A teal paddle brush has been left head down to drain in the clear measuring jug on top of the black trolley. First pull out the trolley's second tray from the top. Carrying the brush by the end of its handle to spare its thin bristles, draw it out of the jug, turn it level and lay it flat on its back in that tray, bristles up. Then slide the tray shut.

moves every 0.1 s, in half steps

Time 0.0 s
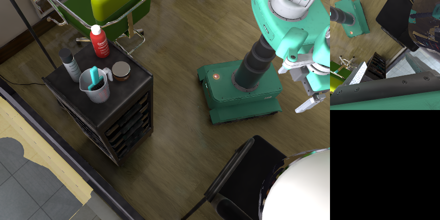C567 R590653330500600500521500402110e612591386

R500498500
R500502500
R502514500e500516500
R502530500e502534500
R502546500e500546500
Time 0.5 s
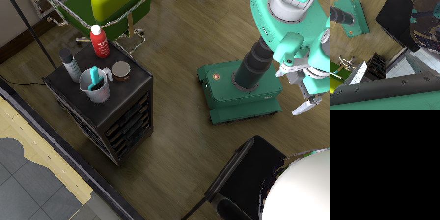C567 R591658330500600500521500402110e612595386

R502550500e502544500
R500546502e502542500
R502540502e500542500
R500540502e500544500
R500542500e500544500
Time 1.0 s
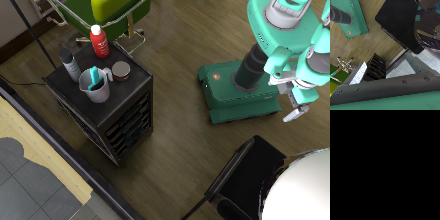C567 R590670330500600500521500402110e612607386

R502536500e500542500
R500522500e498538500
Re498522500
R500500500
hold
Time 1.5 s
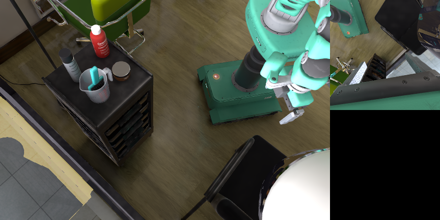C567 R590675330500600500521500402110e612614386

hold
hold
R496506502502498504500
R487518507504494506500
R477530510507492511500
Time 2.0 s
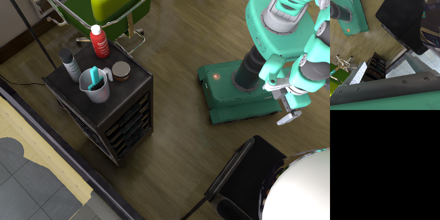C567 R589677330498600501523502403110e612614386

R467538516509490513500
R461548517511486517500
R455556519513482521500
R448566522514480525500
R444568524514478527500
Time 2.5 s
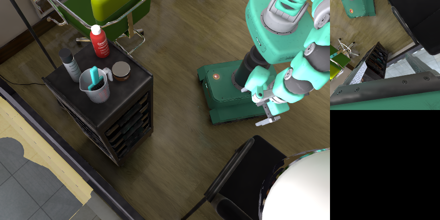C567 R576694336478597512536519409110e615619383

R440568526516478527500
R440570522516478527460
R440572522516478527460
R442570524514478527460
R442570524514478527460
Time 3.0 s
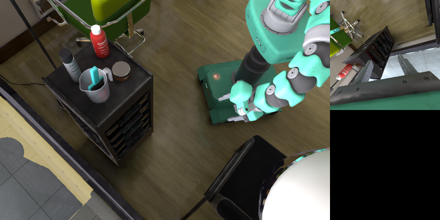C567 R560713342453587518546541421058e618631379

R442570522516478527464
R440570520516478527500
R440570522516478527500
R442568520514476527500
R442570520514476527500
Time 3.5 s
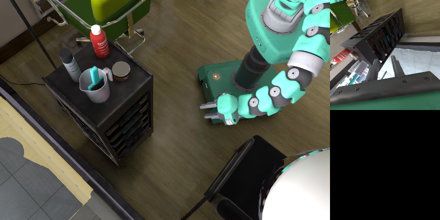C567 R546730347433572519548561437034e621649375

R442568520516478527500
R445570518516478527500
R445568518514478525500e486588499
R445566518514478525500e478584496
R445570518516478525500e470590500
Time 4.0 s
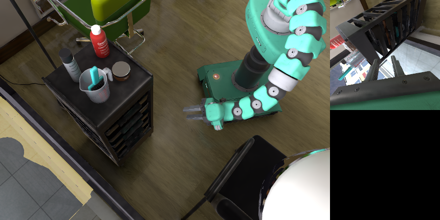C567 R529751353414549512540582459034e617672374

R445570518516476527500e466594504
R447566516514476527500e458594505
R447570516514476525500e447596510
R447568516516478525500e437598513
R447568514516478525500e428600519
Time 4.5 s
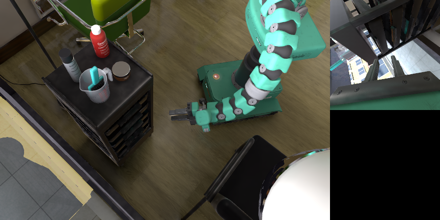C567 R516768357404529500528593478034e605697376

R447568516514478527500e424604527
R449568516514476527500e419606534
R453564515514478525500
R459556513513482521500
R465546511511484519500
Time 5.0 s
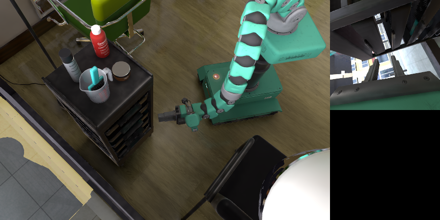C567 R503787361402507483508600496034e584723386

R471536510509486515500
R477524508505490510500
R485516507503494508500
R492506503
R498500500502498502500
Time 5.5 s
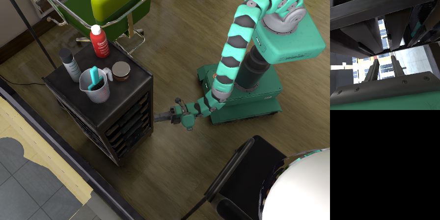C567 R498793362403500477500600500034e575735393

hold
hold
hold
hold
R502496502
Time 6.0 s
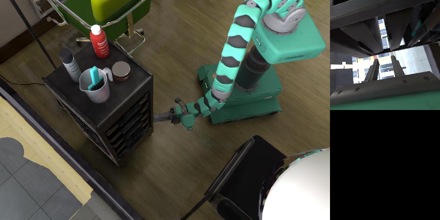C567 R498793362403500476500600500034e575735393

hold
hold
R500496500
hold
hold
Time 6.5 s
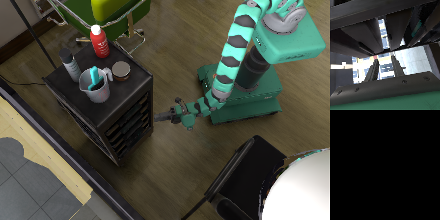C567 R498792362403500476500600500034e575734393

R492504501
R480510505
R465518509498498500500
R457524513
R451524512
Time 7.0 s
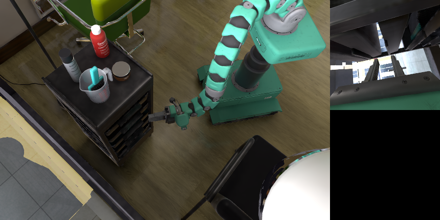C567 R492797364403500476500600500034e569739397

R447516510500498500500
R447508506
R452502504
R462498501
R472496502
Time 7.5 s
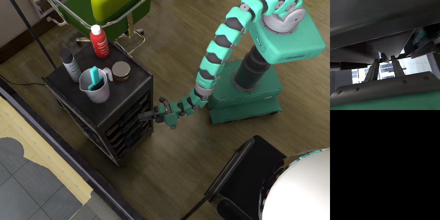C567 R478800365403500475500600500034e560745403

R486496499
hold
hold
R500494502500500502466
hold
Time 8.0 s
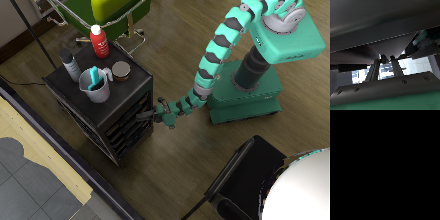C567 R477800365403500475500600500016e559746404

R500496500500500500500
hold
R502496498
R506496494e505502490
R513496491e512500479
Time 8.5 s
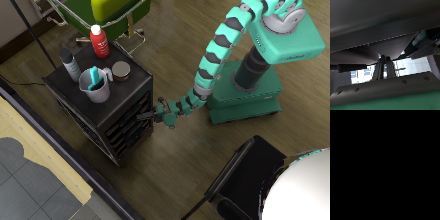C567 R477800365403501475501600500009e559745403

R513496489e511504483
hold
hold
hold
R515494487
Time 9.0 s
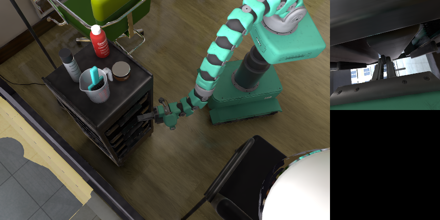C567 R478800364403501475501600501009e560744401

R528494476
R545494463
R554494454
R568494443
R575494435
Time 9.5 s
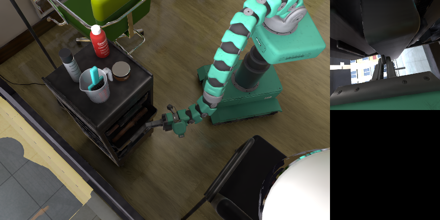C567 R490800354403501476501600501009e568744394

R581494432
R581494432
R579496434e564504449
R577494437e564502447
R570496443e562504448
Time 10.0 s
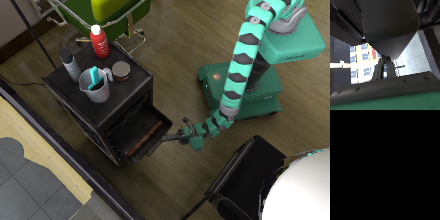C567 R510800337403501477501600501009e585745380

R557496454e553498458
R545496465e543498467
R532496476e530500478
R521494485
R513494493
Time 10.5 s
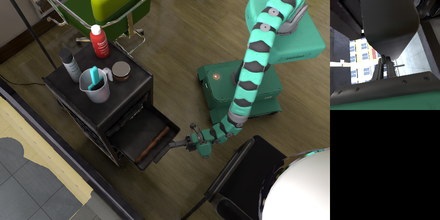C567 R517800330403501477501600501009e595745371

hold
hold
hold
R502496500500500500500
hold
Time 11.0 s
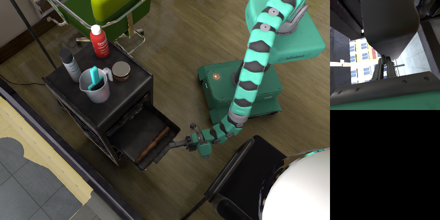C567 R517800330403501477501600501009e595745371

hold
hold
R500496500500500500525
hold
hold
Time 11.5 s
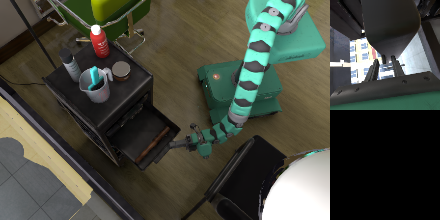C567 R517800330403501477501600501034e595745371

hold
R502498502
R518498505498496502500
R537496511
R553486518
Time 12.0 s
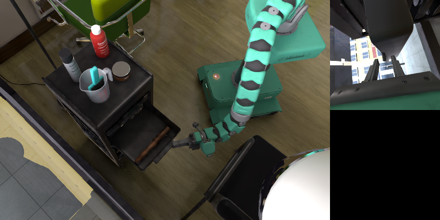C567 R522799332403500475500600500034e597744371

R559476522
R547450521502500500500
R523412516506502500500
R491398517516506501500
R465404515528508500500
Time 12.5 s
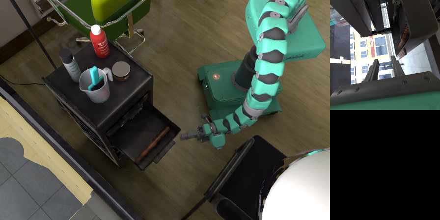C567 R528782337403502476500600509034e607726369

R449414514534508498500
R447416514536508499500
R443418518538510499500
R447420516538510499516
R445418516536508499500
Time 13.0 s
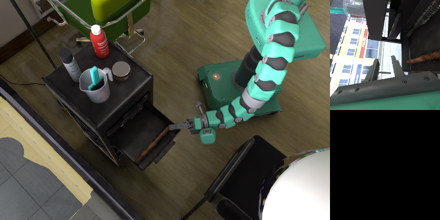C567 R514761341402510485503591542043e601702368

R447418516536508499500
R445418518538508499500
R447420516538508499500
R445418518536508499500
R447420516536508499500
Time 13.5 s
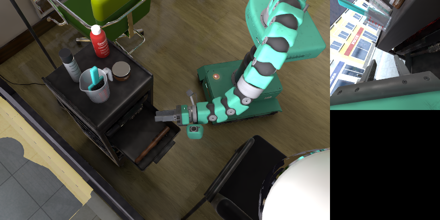C567 R498740345401514496508571570050e592683371

R447420518538508499500
R447418518538508499500
R447416518538508499500
R447416518538506499500
R446418520538506499500
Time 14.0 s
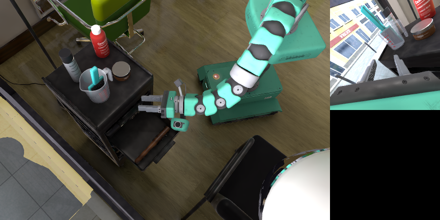C567 R484718350401515508514543589050e583669375

R447418518538508499500
R447418516538508499500
R449420516538506499500
R451422516536506501500
R455426515534506500500
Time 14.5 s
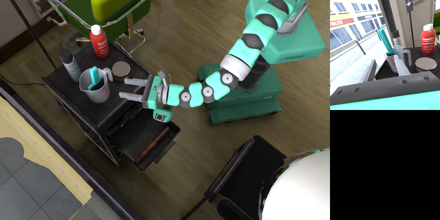C567 R469698354403511519520510597050e575664378

R463436511528506500500
R471446510524504502500
R478460504518502501500
R484474505512502501500
R492484501508500501500
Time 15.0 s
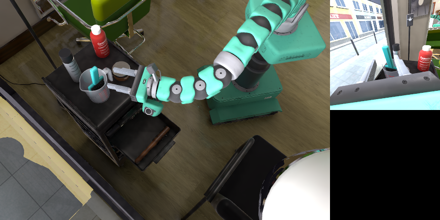C567 R462687356403508524524493597050e570664378

hold
R502496500
hold
hold
R494498504500502502500
R481502509500504502500
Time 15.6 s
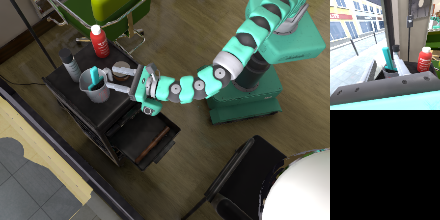C567 R461687357403507525524493597050e570665378

R465506513502506502500
R455504517502508504500e469564490
R450506520e469568492
R453504519502504502500e464568501
R459498517
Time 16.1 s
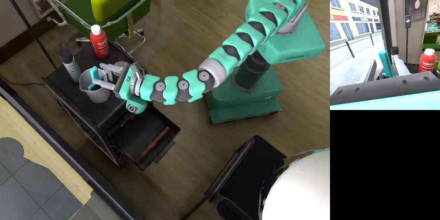C567 R448689361405506530530492595050e561680377

R467500508
R481498507
hold
hold
R502498498500500502460
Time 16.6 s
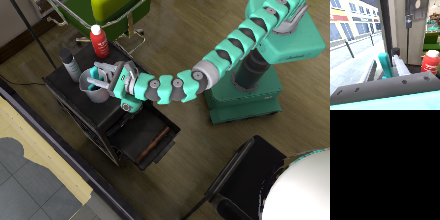C567 R445689362405505530530492595050e556688378

R502498500500500500460
R502498500500500500460
R502496500500500500465
R500498500
hold
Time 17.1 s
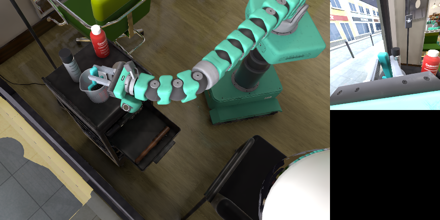C567 R445689362405505530530492595029e556689378

hold
hold
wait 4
R502496498
hold
R502496500
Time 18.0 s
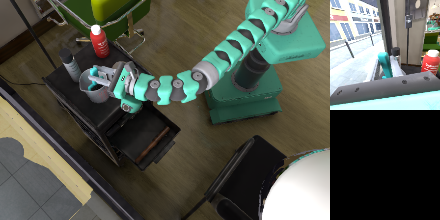C567 R445689362405505530530492595029e556690378

hold
R502494500
R504488500500500502500
R508478503498500504500
R514462505496500506500
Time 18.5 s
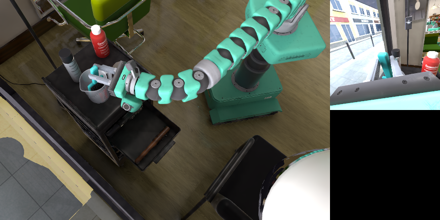C567 R446687362405503530530493595029e557686378

R516450505496500506500
R522438506495500508500
R523430508493500510500e526444502
R528420506493500512500
R527416508493500514500
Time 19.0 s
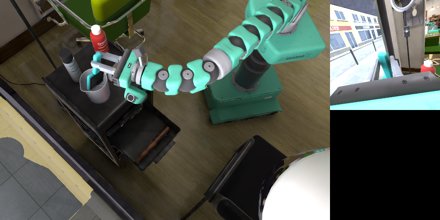C567 R451671363405498530530500596029e563671379

R529416508493500514500
R532416504493500512500
R536434497495502510500
R541460487
R540482479498500502500
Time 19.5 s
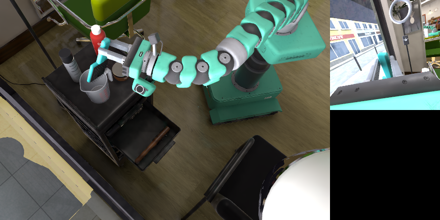C567 R461654363405490530529507595029e570657380

R531492482
R519496489
R508496497
hold
hold
R508498499498502500500
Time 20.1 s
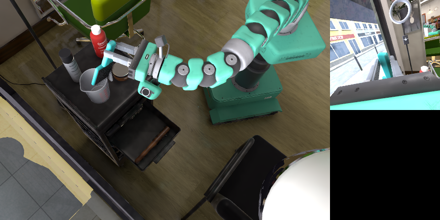C567 R464653360405491530529508595029e574655379

R516500495492506499500
R525504492486508499500
R533506490484510497500
R541512487480512497500
R545520485474514496500
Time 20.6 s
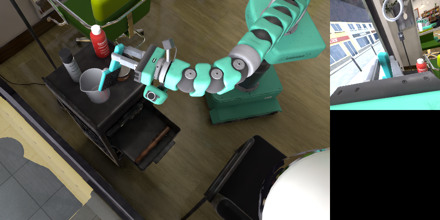C567 R471655358407497537536519591029e578657373

R549534492470518494500e525542456
R548546500468518494500e525540462
R543564509468520494500e520534473
R539578519468520494500e519526483
R538582523468520494500e519522487
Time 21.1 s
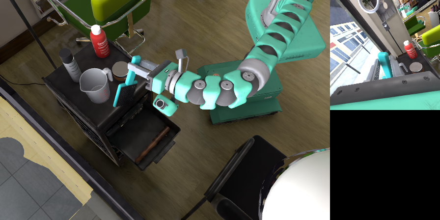C567 R482670359415515550551540576029e584665365

R540582523468520494500e519520489
R539580521469520492500e517518493
R539580521467520492500e516518497
R537582521466520494500
R535584517466520494500
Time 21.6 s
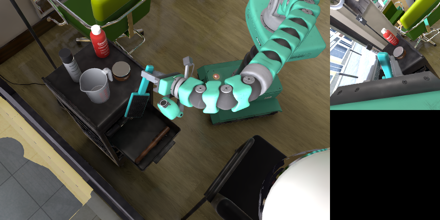C567 R491692365426536557566555551029e589670364

R535584515469518492500
R531582512469518492500
R529584508468518494500
R528582504468518494500e502522506
R528580502467518492500e499524510
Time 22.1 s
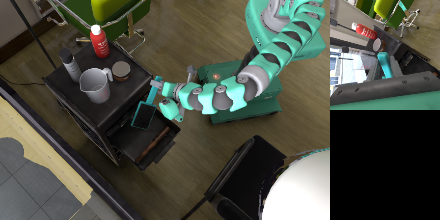C567 R499716368438556555575562522029e590675366

R524580502467518492500e495520514
R520580497468518494500e491512515
R518580495468518494500e489514517
R519580491469518492500
R517580489466518494500
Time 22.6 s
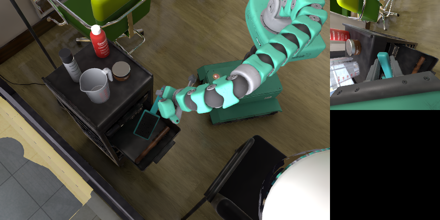C567 R505738367451575545581558491029e588680369

R513580487466518494500
R511578485466518494500
R509578485466518494500
R509578483466516494500
R509578483466516494500
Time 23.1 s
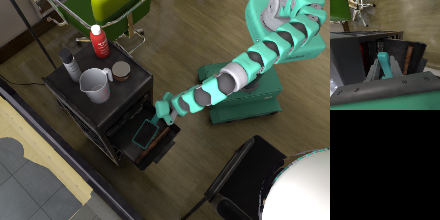C567 R508760363462588528580546461029e582684375

R509576483466518494500
R505578484466518494500
R497582488466516494500
R488582495470514494500
R480574501474514496500
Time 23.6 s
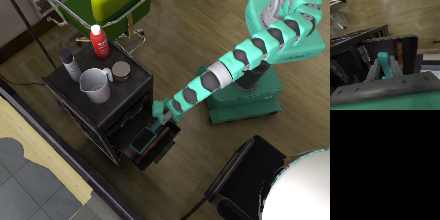C567 R508780360470595509574529440029e574691381

R475564506480510499500
R477552508486506499500
R482536505488504499500
R488522503492502499500
R494508502
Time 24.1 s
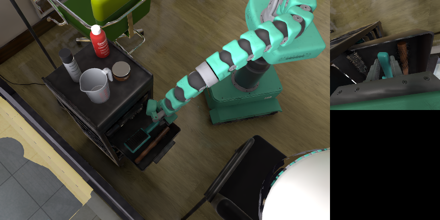C567 R503796361473596498570518430029e565698386

R498500500
hold
hold
R498508502498500500500e502516500
R494520504e494522502
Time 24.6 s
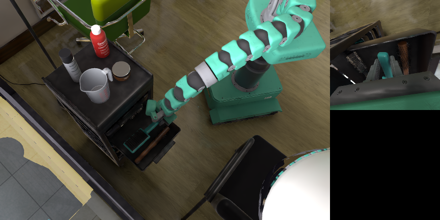C567 R503797361474596497570517430029e565700386

R487532507
R485538509498500502500
R487542509
R489534507
R492524503
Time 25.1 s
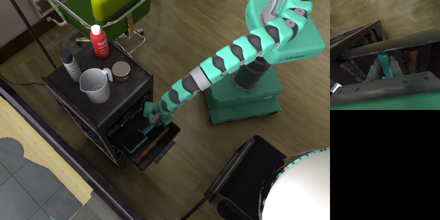C567 R499808363473596496570516430029e561708387

R494516506
R498508504
hold
hold
hold
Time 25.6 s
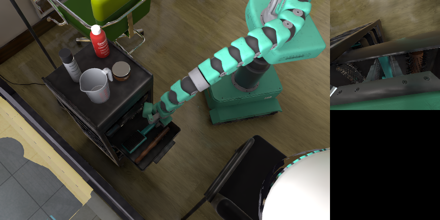C567 R498810363473596496570516430029e560711387

R500498500500500500510
R500496500500500500509
hold
hold
hold
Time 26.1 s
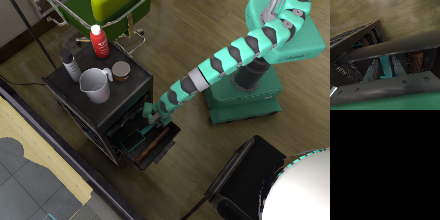C567 R498810363473596496570516430038e560711387

hold
R506486500
R510474499
R514456497
R518446495500502502500
R533438484502502504500e543454489
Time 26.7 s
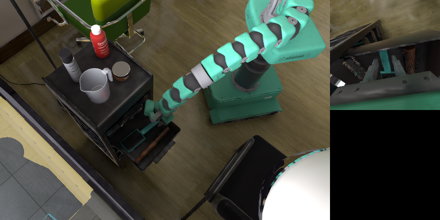C567 R501802363472596495569516430038e563702387

R546444475505502508522
R561460456507502517500e585476462
R574486443510502523500e594492447
R579502434512502525500e601512435
R575502435510502527500e605524435
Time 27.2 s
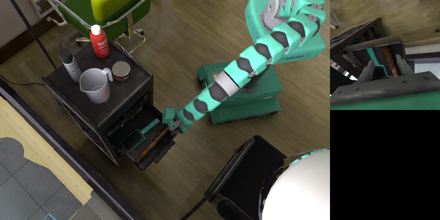C567 R515795353460592501565529430060e585698377

R577502435510502527500
R588510426510500525500
R577532439509500521500
R553558462509500517500
R519582491509502511500
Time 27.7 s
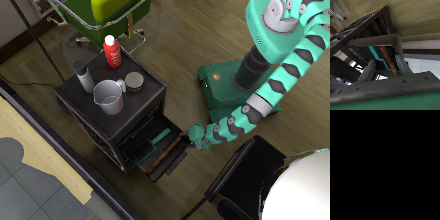C567 R534794336439579506555548432057e613709364

R490502501500500500500
hold
R496504498504502502500
R496504498
hold
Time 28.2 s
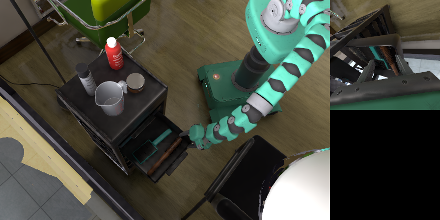C567 R534794336439579505556547432059e613708365

hold
R496502500
R498500500
R498498502502504500497
R498496502
R502486498
R507476492500502500500
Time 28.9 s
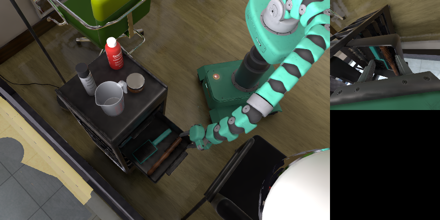C567 R534794336439579506556548432057e613708365

R524476480
R545478461496500498500
R564484445494498496500
R577492435492498493500
R570516441492498493500
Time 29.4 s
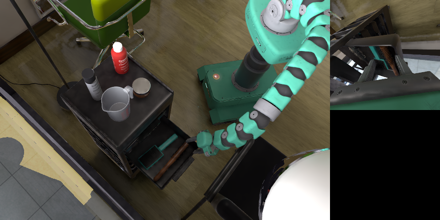C567 R544794327440580505557547433056e620708361

R549540461
R521562487496500496503
R500582504500502498503
R498504498500500500500
R492488503504500502497
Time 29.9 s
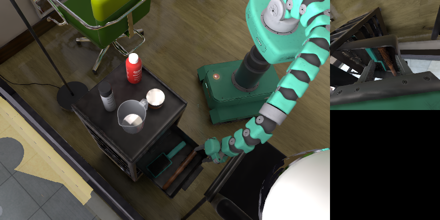C567 R552798321444583499561541432058e622709359

hold
hold
hold
hold
R496506504
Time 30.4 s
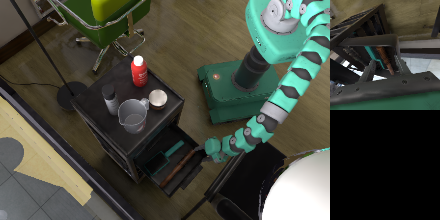C567 R552795319442582499561542433054e622707359

R496502504
R498502504
R498500504
R498498504
R498494504
R498488504
R498484504
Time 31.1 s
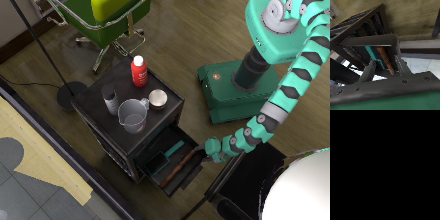C567 R551795320442582499561542433055e623707359

R498480504
R500496502500502500500
hold
hold
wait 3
R498494504496504494500
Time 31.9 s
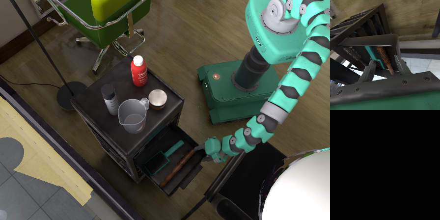C567 R551795320442582499561542433054e623707359

R498494504491504489500
R498492504489502487500
R498490504487502485500
R498490504487502485500
R498488504487502487500
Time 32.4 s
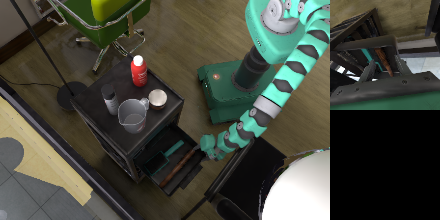C567 R551796320452587491565529429055e614701362

R498486502491502491500
hold
R500484502
hold
hold
R500486502492502493500
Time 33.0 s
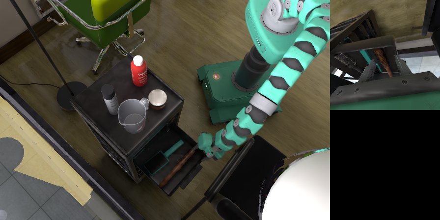C567 R551796320456589488566524429054e611699364

R500486502489502487500
R500488504485504485500
R500486502485502485500
R500498500487502483500
R500504502489502485500
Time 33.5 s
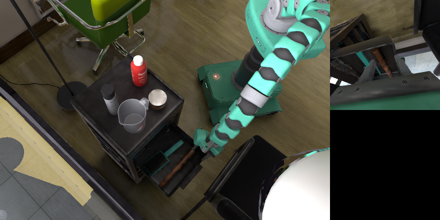C567 R551795320467592479567507426054e601693368

R498500504493500489500
R500496500496500496500
hold
hold
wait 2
R500500502
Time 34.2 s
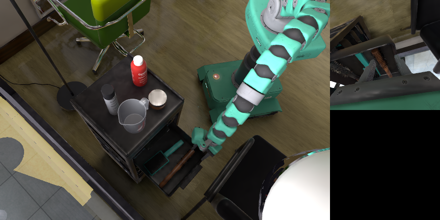C567 R550795321470592476567503426054e596691370

hold
hold
hold
R500484500500500500460
R502474498
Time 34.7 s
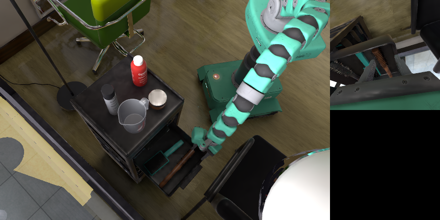C567 R550794321470592476567503426054e596691370

R513470491500496502500
R525474484500494502500
R536484479500492504500
R542496473500490504500
R542502471500490504500
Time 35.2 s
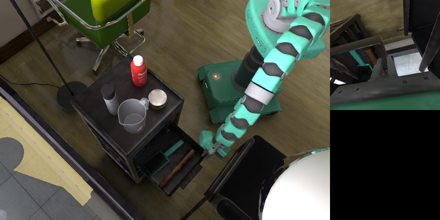C567 R558790315469591474572504430014e602687369

R538500475500492504500
R532500480500494504500
R523500486500496502500
R513498493
hold
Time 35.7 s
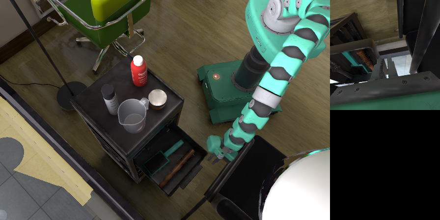C567 R564791311468591473574506433014e608688367

R500498500
hold
R500500500
R498508500
R498522500
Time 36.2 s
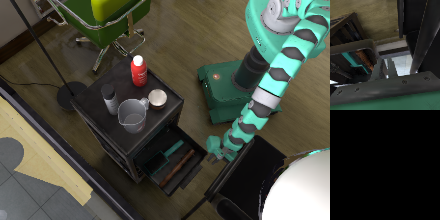C567 R564792311468591473574506433014e608689366

R500534502
R500540500
R498542502
R498540504
R493528508
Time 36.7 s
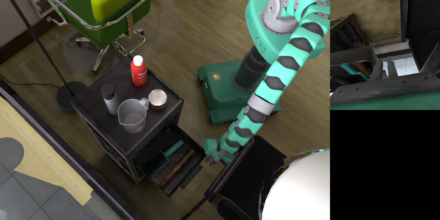C567 R564804312468591473574506433014e607697363

R485512513500500500500
R481500517502500502500
R477498518504500502500
R470500524506502506500
R464502527509504511500
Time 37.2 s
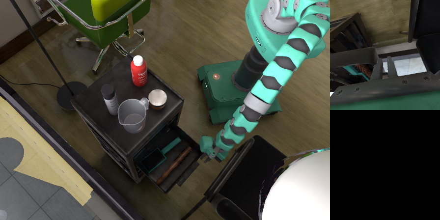C567 R558805316466591475574509433014e605699365

R459502533513506515500
R451502541517508517500
R442502548519510519500
R438504552522510522500
R432504557524512526500
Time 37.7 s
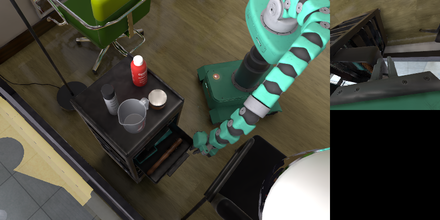C567 R545806327452587492566530431014e609708364

R427502561524512528500
R430500557524510526500
R434500553522510526500
R444500546520508522500
R451500541517508519500e477528490
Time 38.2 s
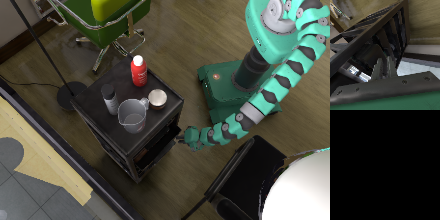C567 R528807341434574514550557435014e611724363

R459500535515506517500
R466500530511504513500e480516497
R474498522509504509500e480510497
R479498518506504506500e484506499
R485498513e484500501
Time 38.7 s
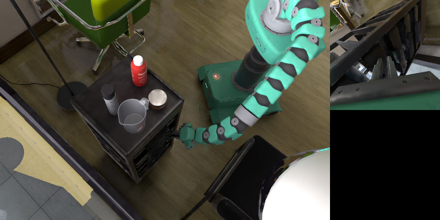C567 R520807348428565524540568438014e606727361

R487498509
R487498509
R487498509
R485496511
R479498516e473484506
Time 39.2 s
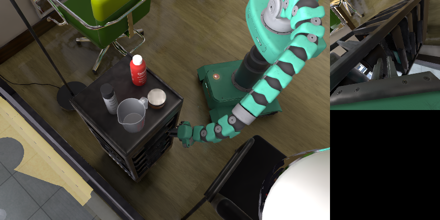C567 R517807351428564524540568438013e603726362

R470498524
R462496529
R455498535
R451498539
R449498542e458496525
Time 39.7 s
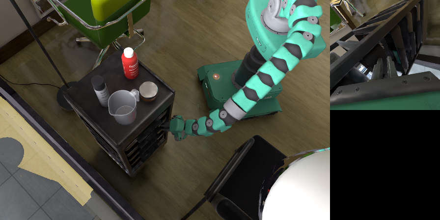C567 R508807359428565525540568438013e595724366

R447496542
R449496540
R449496540
R449496540
R449496540
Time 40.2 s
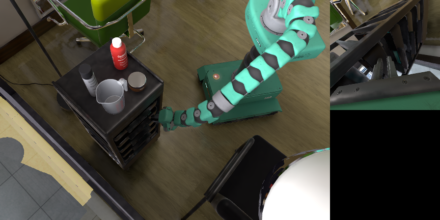C567 R496807369428565525540568438013e585724373

R449496540
R449496538
R455496533
R464498529
R474498522
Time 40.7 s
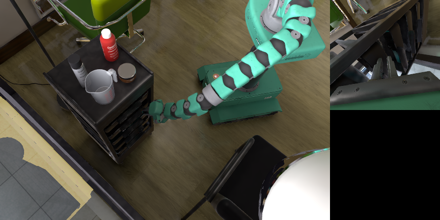C567 R484807379428565525540568438014e576725379

R483498515
R491498507
hold
hold
R516494495
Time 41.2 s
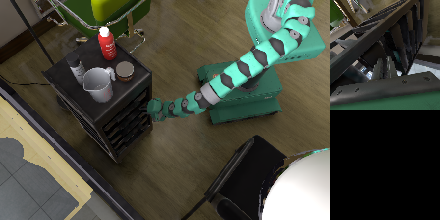C567 R483807380428565524540568438014e574725380

R535490489
R553482482
R562474480
R557446488496500500500
R546424495490502499500
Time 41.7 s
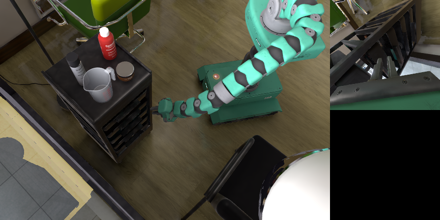C567 R496798377427565522540566437014e586718379

R532432502490502499500
R518454507494502500500e505446520
R509460509496504500500e482440521
R508460507496502500500e468434526
R506456504494502502500e465434534
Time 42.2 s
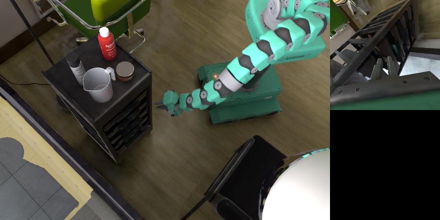C567 R500787378428566520539563433014e587701385

R506454506494502500540e465434540
R506446506492502499540e463432545
R508442507492502499540e462428551
R507436509492502501540e466432554
R510432507490502499540e466430558
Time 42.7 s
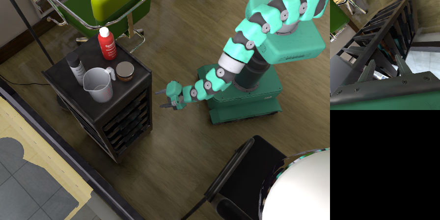C567 R503772380427567515538558428071e578684398

R511422511488502499539e463424563
R509410513488502499500e465412562
R511398517486504501500
R509392519484504501500
R504388528482504499500
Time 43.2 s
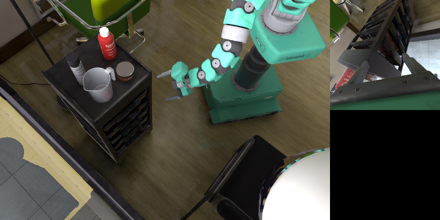C567 R507748383427568508536548420095e572663416

R492390533482504499500
R479394539480504501500
R469398544478504500500
R452406553476506500500
R440416554478504500500e490424559
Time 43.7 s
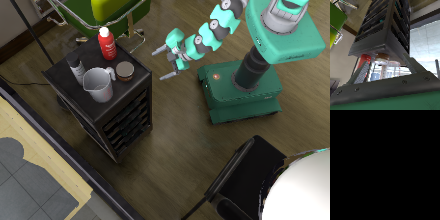C567 R499722393428569497533530411095e570646440

R432432557480504501500e486438553
R423440563478504500500
R417444566478504502500
R417454562480504503500
R415456560480502503500
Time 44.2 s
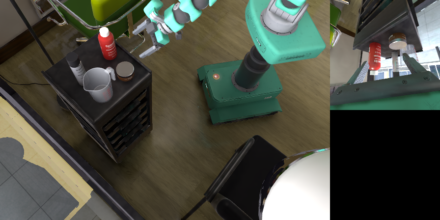C567 R478708409427567487529513405095e565637455

R415456562480502503500
R420462556482504503500
R422470548484504503500
R434492527490502501500
R443512508
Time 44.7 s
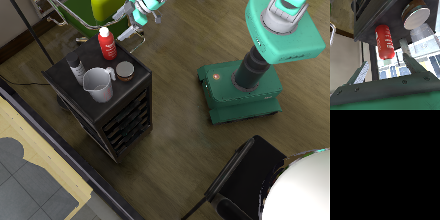C567 R458702420427565479528500404095e558639461

R458522493
R470518494
R488510497500500502500
R496506498
hold
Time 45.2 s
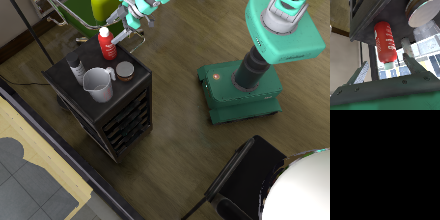C567 R453706419426564479528500404095e554643456

hold
R496506498
R488514493
R481520489
R477522488
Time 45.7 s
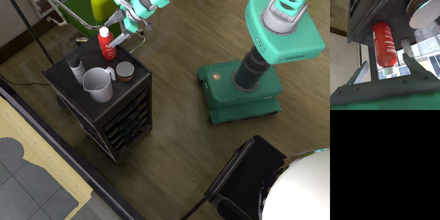C567 R451709418426564479528500404095e552645453

R477526488
R477526488
R483516489
R488514493
R494506498
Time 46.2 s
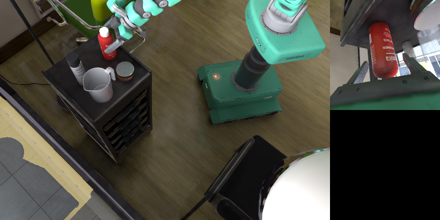C567 R445716415426564479527500404095e547650447

hold
hold
R502496498500500500497
hold
R502496500500500500497
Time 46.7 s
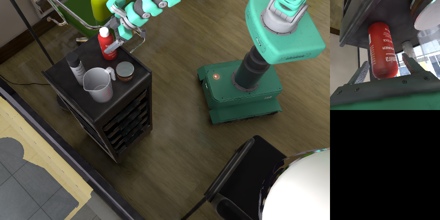C567 R445716415426564479527500404089e546650446

hold
R502498500500500500497
R502498500
R502496500500500500497
hold
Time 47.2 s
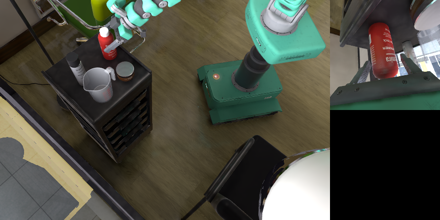C567 R445716415426564479527500404083e547650446

R500496500500500500497
hold
R502498500500500500497
hold
R502498500500498500497
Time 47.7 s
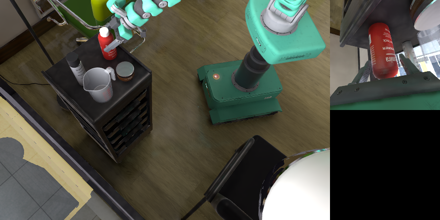C567 R445716415426564479527500404077e547650446

hold
R502496502500500500497
hold
R500496500500500500497
hold
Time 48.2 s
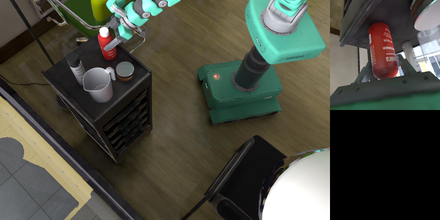C567 R445716415427564479528500404068e546650447

R502498500500500500497
hold
R502496500498500500497
R500496500
R500496500500500500497
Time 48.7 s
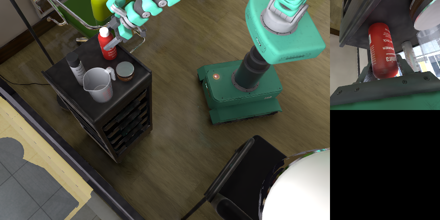C567 R445716415427564478528500404060e546650447

hold
R502498500500500500497
hold
R502498500500500500497
hold
R500498502500500500497
hold
R502498500500500500497
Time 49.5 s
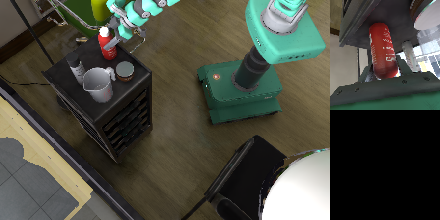C567 R445716415427564478528500404058e546650447

R502498500
hold
R500496500
R498492504500500500497
R493486508
R487486513
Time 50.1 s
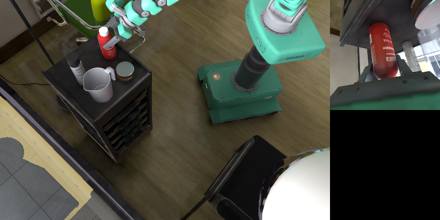C567 R444716415427565478528500404057e546649447

R483490515
R479492518
R476494524500500502500
R478496522
R483496519
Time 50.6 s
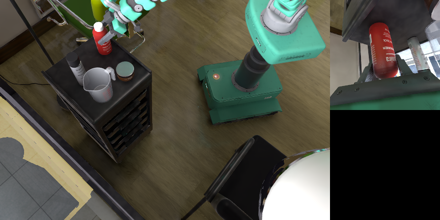C567 R438715421427565478528500404057e542651448

R489498509
R494502506
hold
hold
hold
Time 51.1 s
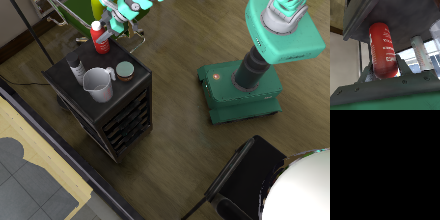C567 R436716422426564478528500404057e541652449

hold
R502496502500500500533
hold
R502496500
hold
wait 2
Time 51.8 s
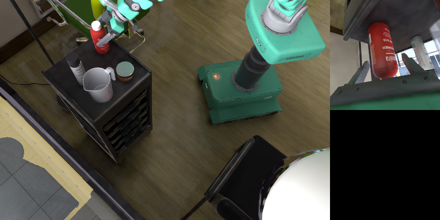C567 R436716422426564478528500404090e541652449

R514488503
R525476508
R537462513
R543458515
R555452518
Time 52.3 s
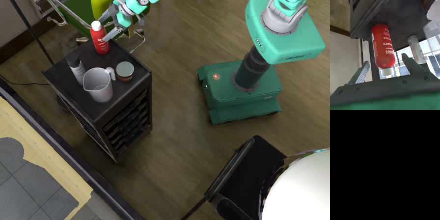C567 R445709425426564478528500404090e546645454

R563442519500500500500
R556434500498494504500
R540428479495488510500
R507434452491482517500
R483450431491478519497
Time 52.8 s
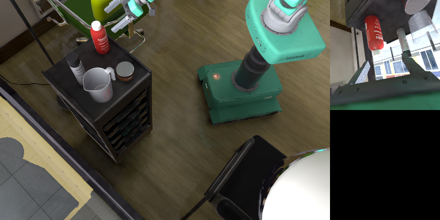C567 R454693421423557470535499406090e556632463

R467472425491480517500
R463480433493484518500e485550457
R460488439493486516497e484552443
R458494439495488516500
R460496437495490516497
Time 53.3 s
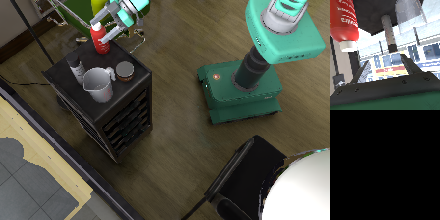C567 R444689402423543454551499414081e552646451

R460500437495490514500e473550432
R460500437495490514497e467552435
R460504441495490512500e466558441
R467516453495492508500e471564452
R472520470e475560460
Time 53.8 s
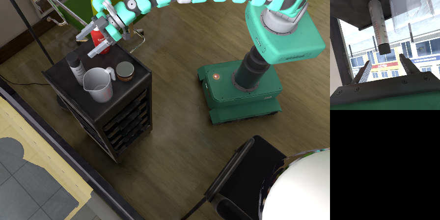C567 R434691389423536447557500418078e544660435

R480520478e482546473
R487510487500500504500e491530483
R494508494
R500500498
hold
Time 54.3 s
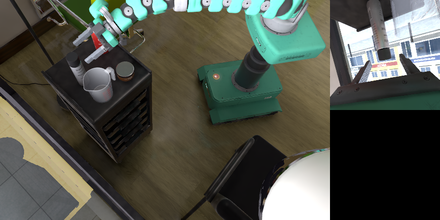C567 R431695386423534446557501418078e541667431

hold
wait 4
R494498496
R485502489
R477510486
R471512484498500500500
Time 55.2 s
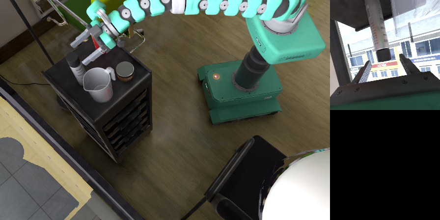C567 R429696384423534446557500418078e538669429

R469516482
R473514482
R479510484
R485504489
R492498495
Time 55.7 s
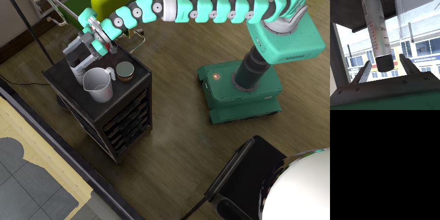C567 R421700379423534446557500418078e531677428

hold
hold
R502498500500500500497
hold
R502496500500500500497
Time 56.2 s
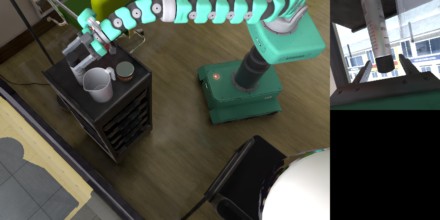C567 R421700379423534446557500418075e530678428

hold
R502496500500500500497
hold
R502498500500500500497
hold
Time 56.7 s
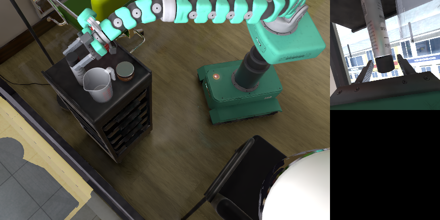C567 R421700379423534446557500418066e530678428

R502496500500500500497
hold
R502496502500500500497
hold
R502496500500500500497
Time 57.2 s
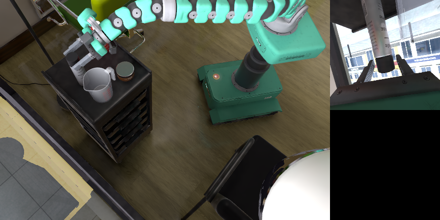C567 R421700379423534446557499418060e530678428

hold
R502496500500500500497
hold
R500496500500500500497
hold
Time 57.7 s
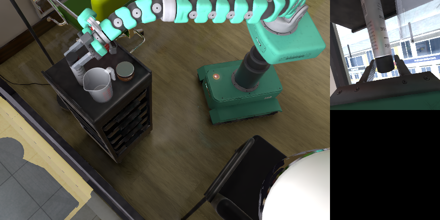C567 R421700379423534446557499418051e530677428

R502496500500500500497
hold
R502496500500500500497
hold
R502496500500500502497
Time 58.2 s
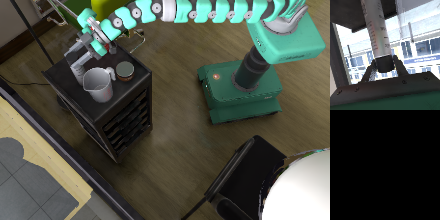C567 R421700379423535446557499418045e530677428

R502496500
R502496500500500500497
hold
hold
hold
R498492504
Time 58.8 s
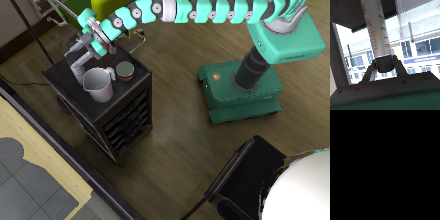C567 R421700379423534446557500418043e531677428

R493486508
R487486515
R485490519
R480496521
R483496517
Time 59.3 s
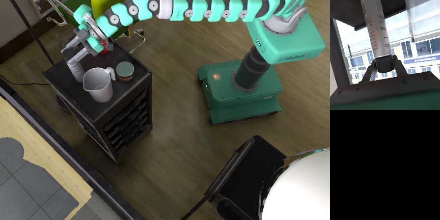C567 R417699382423535446557499418043e526679432

R487500513
R495502508
hold
hold
hold
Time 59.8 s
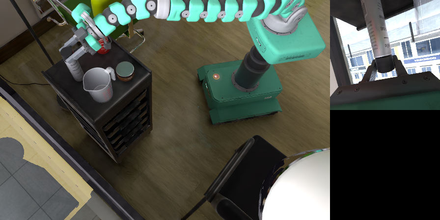C567 R415700384423534446557499418043e524682434

hold
R500498500500500500512
hold
hold
hold
R502496502500500500525
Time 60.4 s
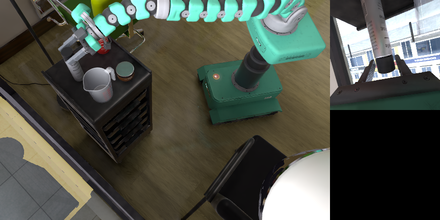C567 R415700384423534446557499418055e524682434

hold
hold
hold
hold
hold
hold
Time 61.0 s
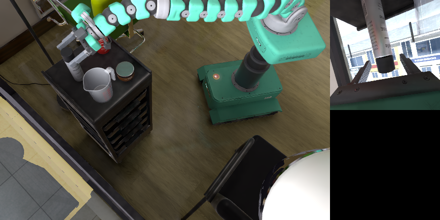C567 R415700384423534446557499418080e524682434

R504494500
R512488507
R523478516
R536468525
R544464527
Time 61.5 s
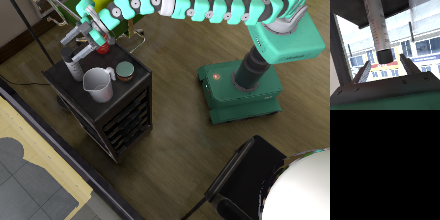C567 R420695388423534446558499418080e529679433

R554460528
R560456528
R566448525e564464499
R571446521
R559458516e554468498
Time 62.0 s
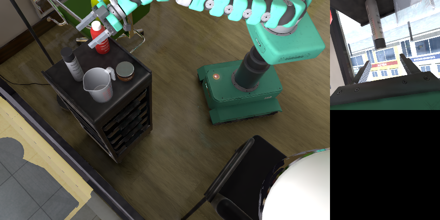C567 R437684395423534446558499418080e546670432

R535468515500502500500e537452509
R522482508e525442518
R520486501e520446524
R520482501e514452525
R520484505e514456531
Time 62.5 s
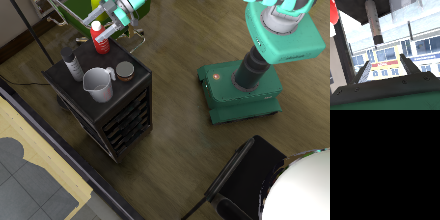C567 R442679396423534446557500418080e553657437

R522482506e513456537
R520482503e511462535
R512486501
hold
hold
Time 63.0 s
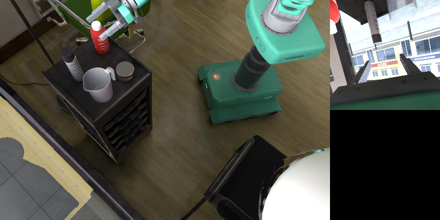C567 R445676397423534446557500418080e556650444

hold
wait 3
R500498502
hold
hold
hold
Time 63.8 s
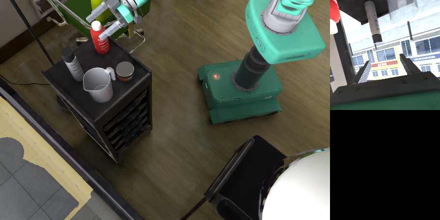C567 R445677397423534446557500418080e556650444

hold
hold
hold
hold
hold
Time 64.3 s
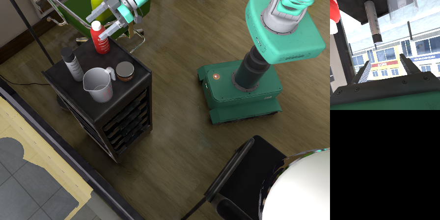C567 R445677397423534446557500418080e556650444

done
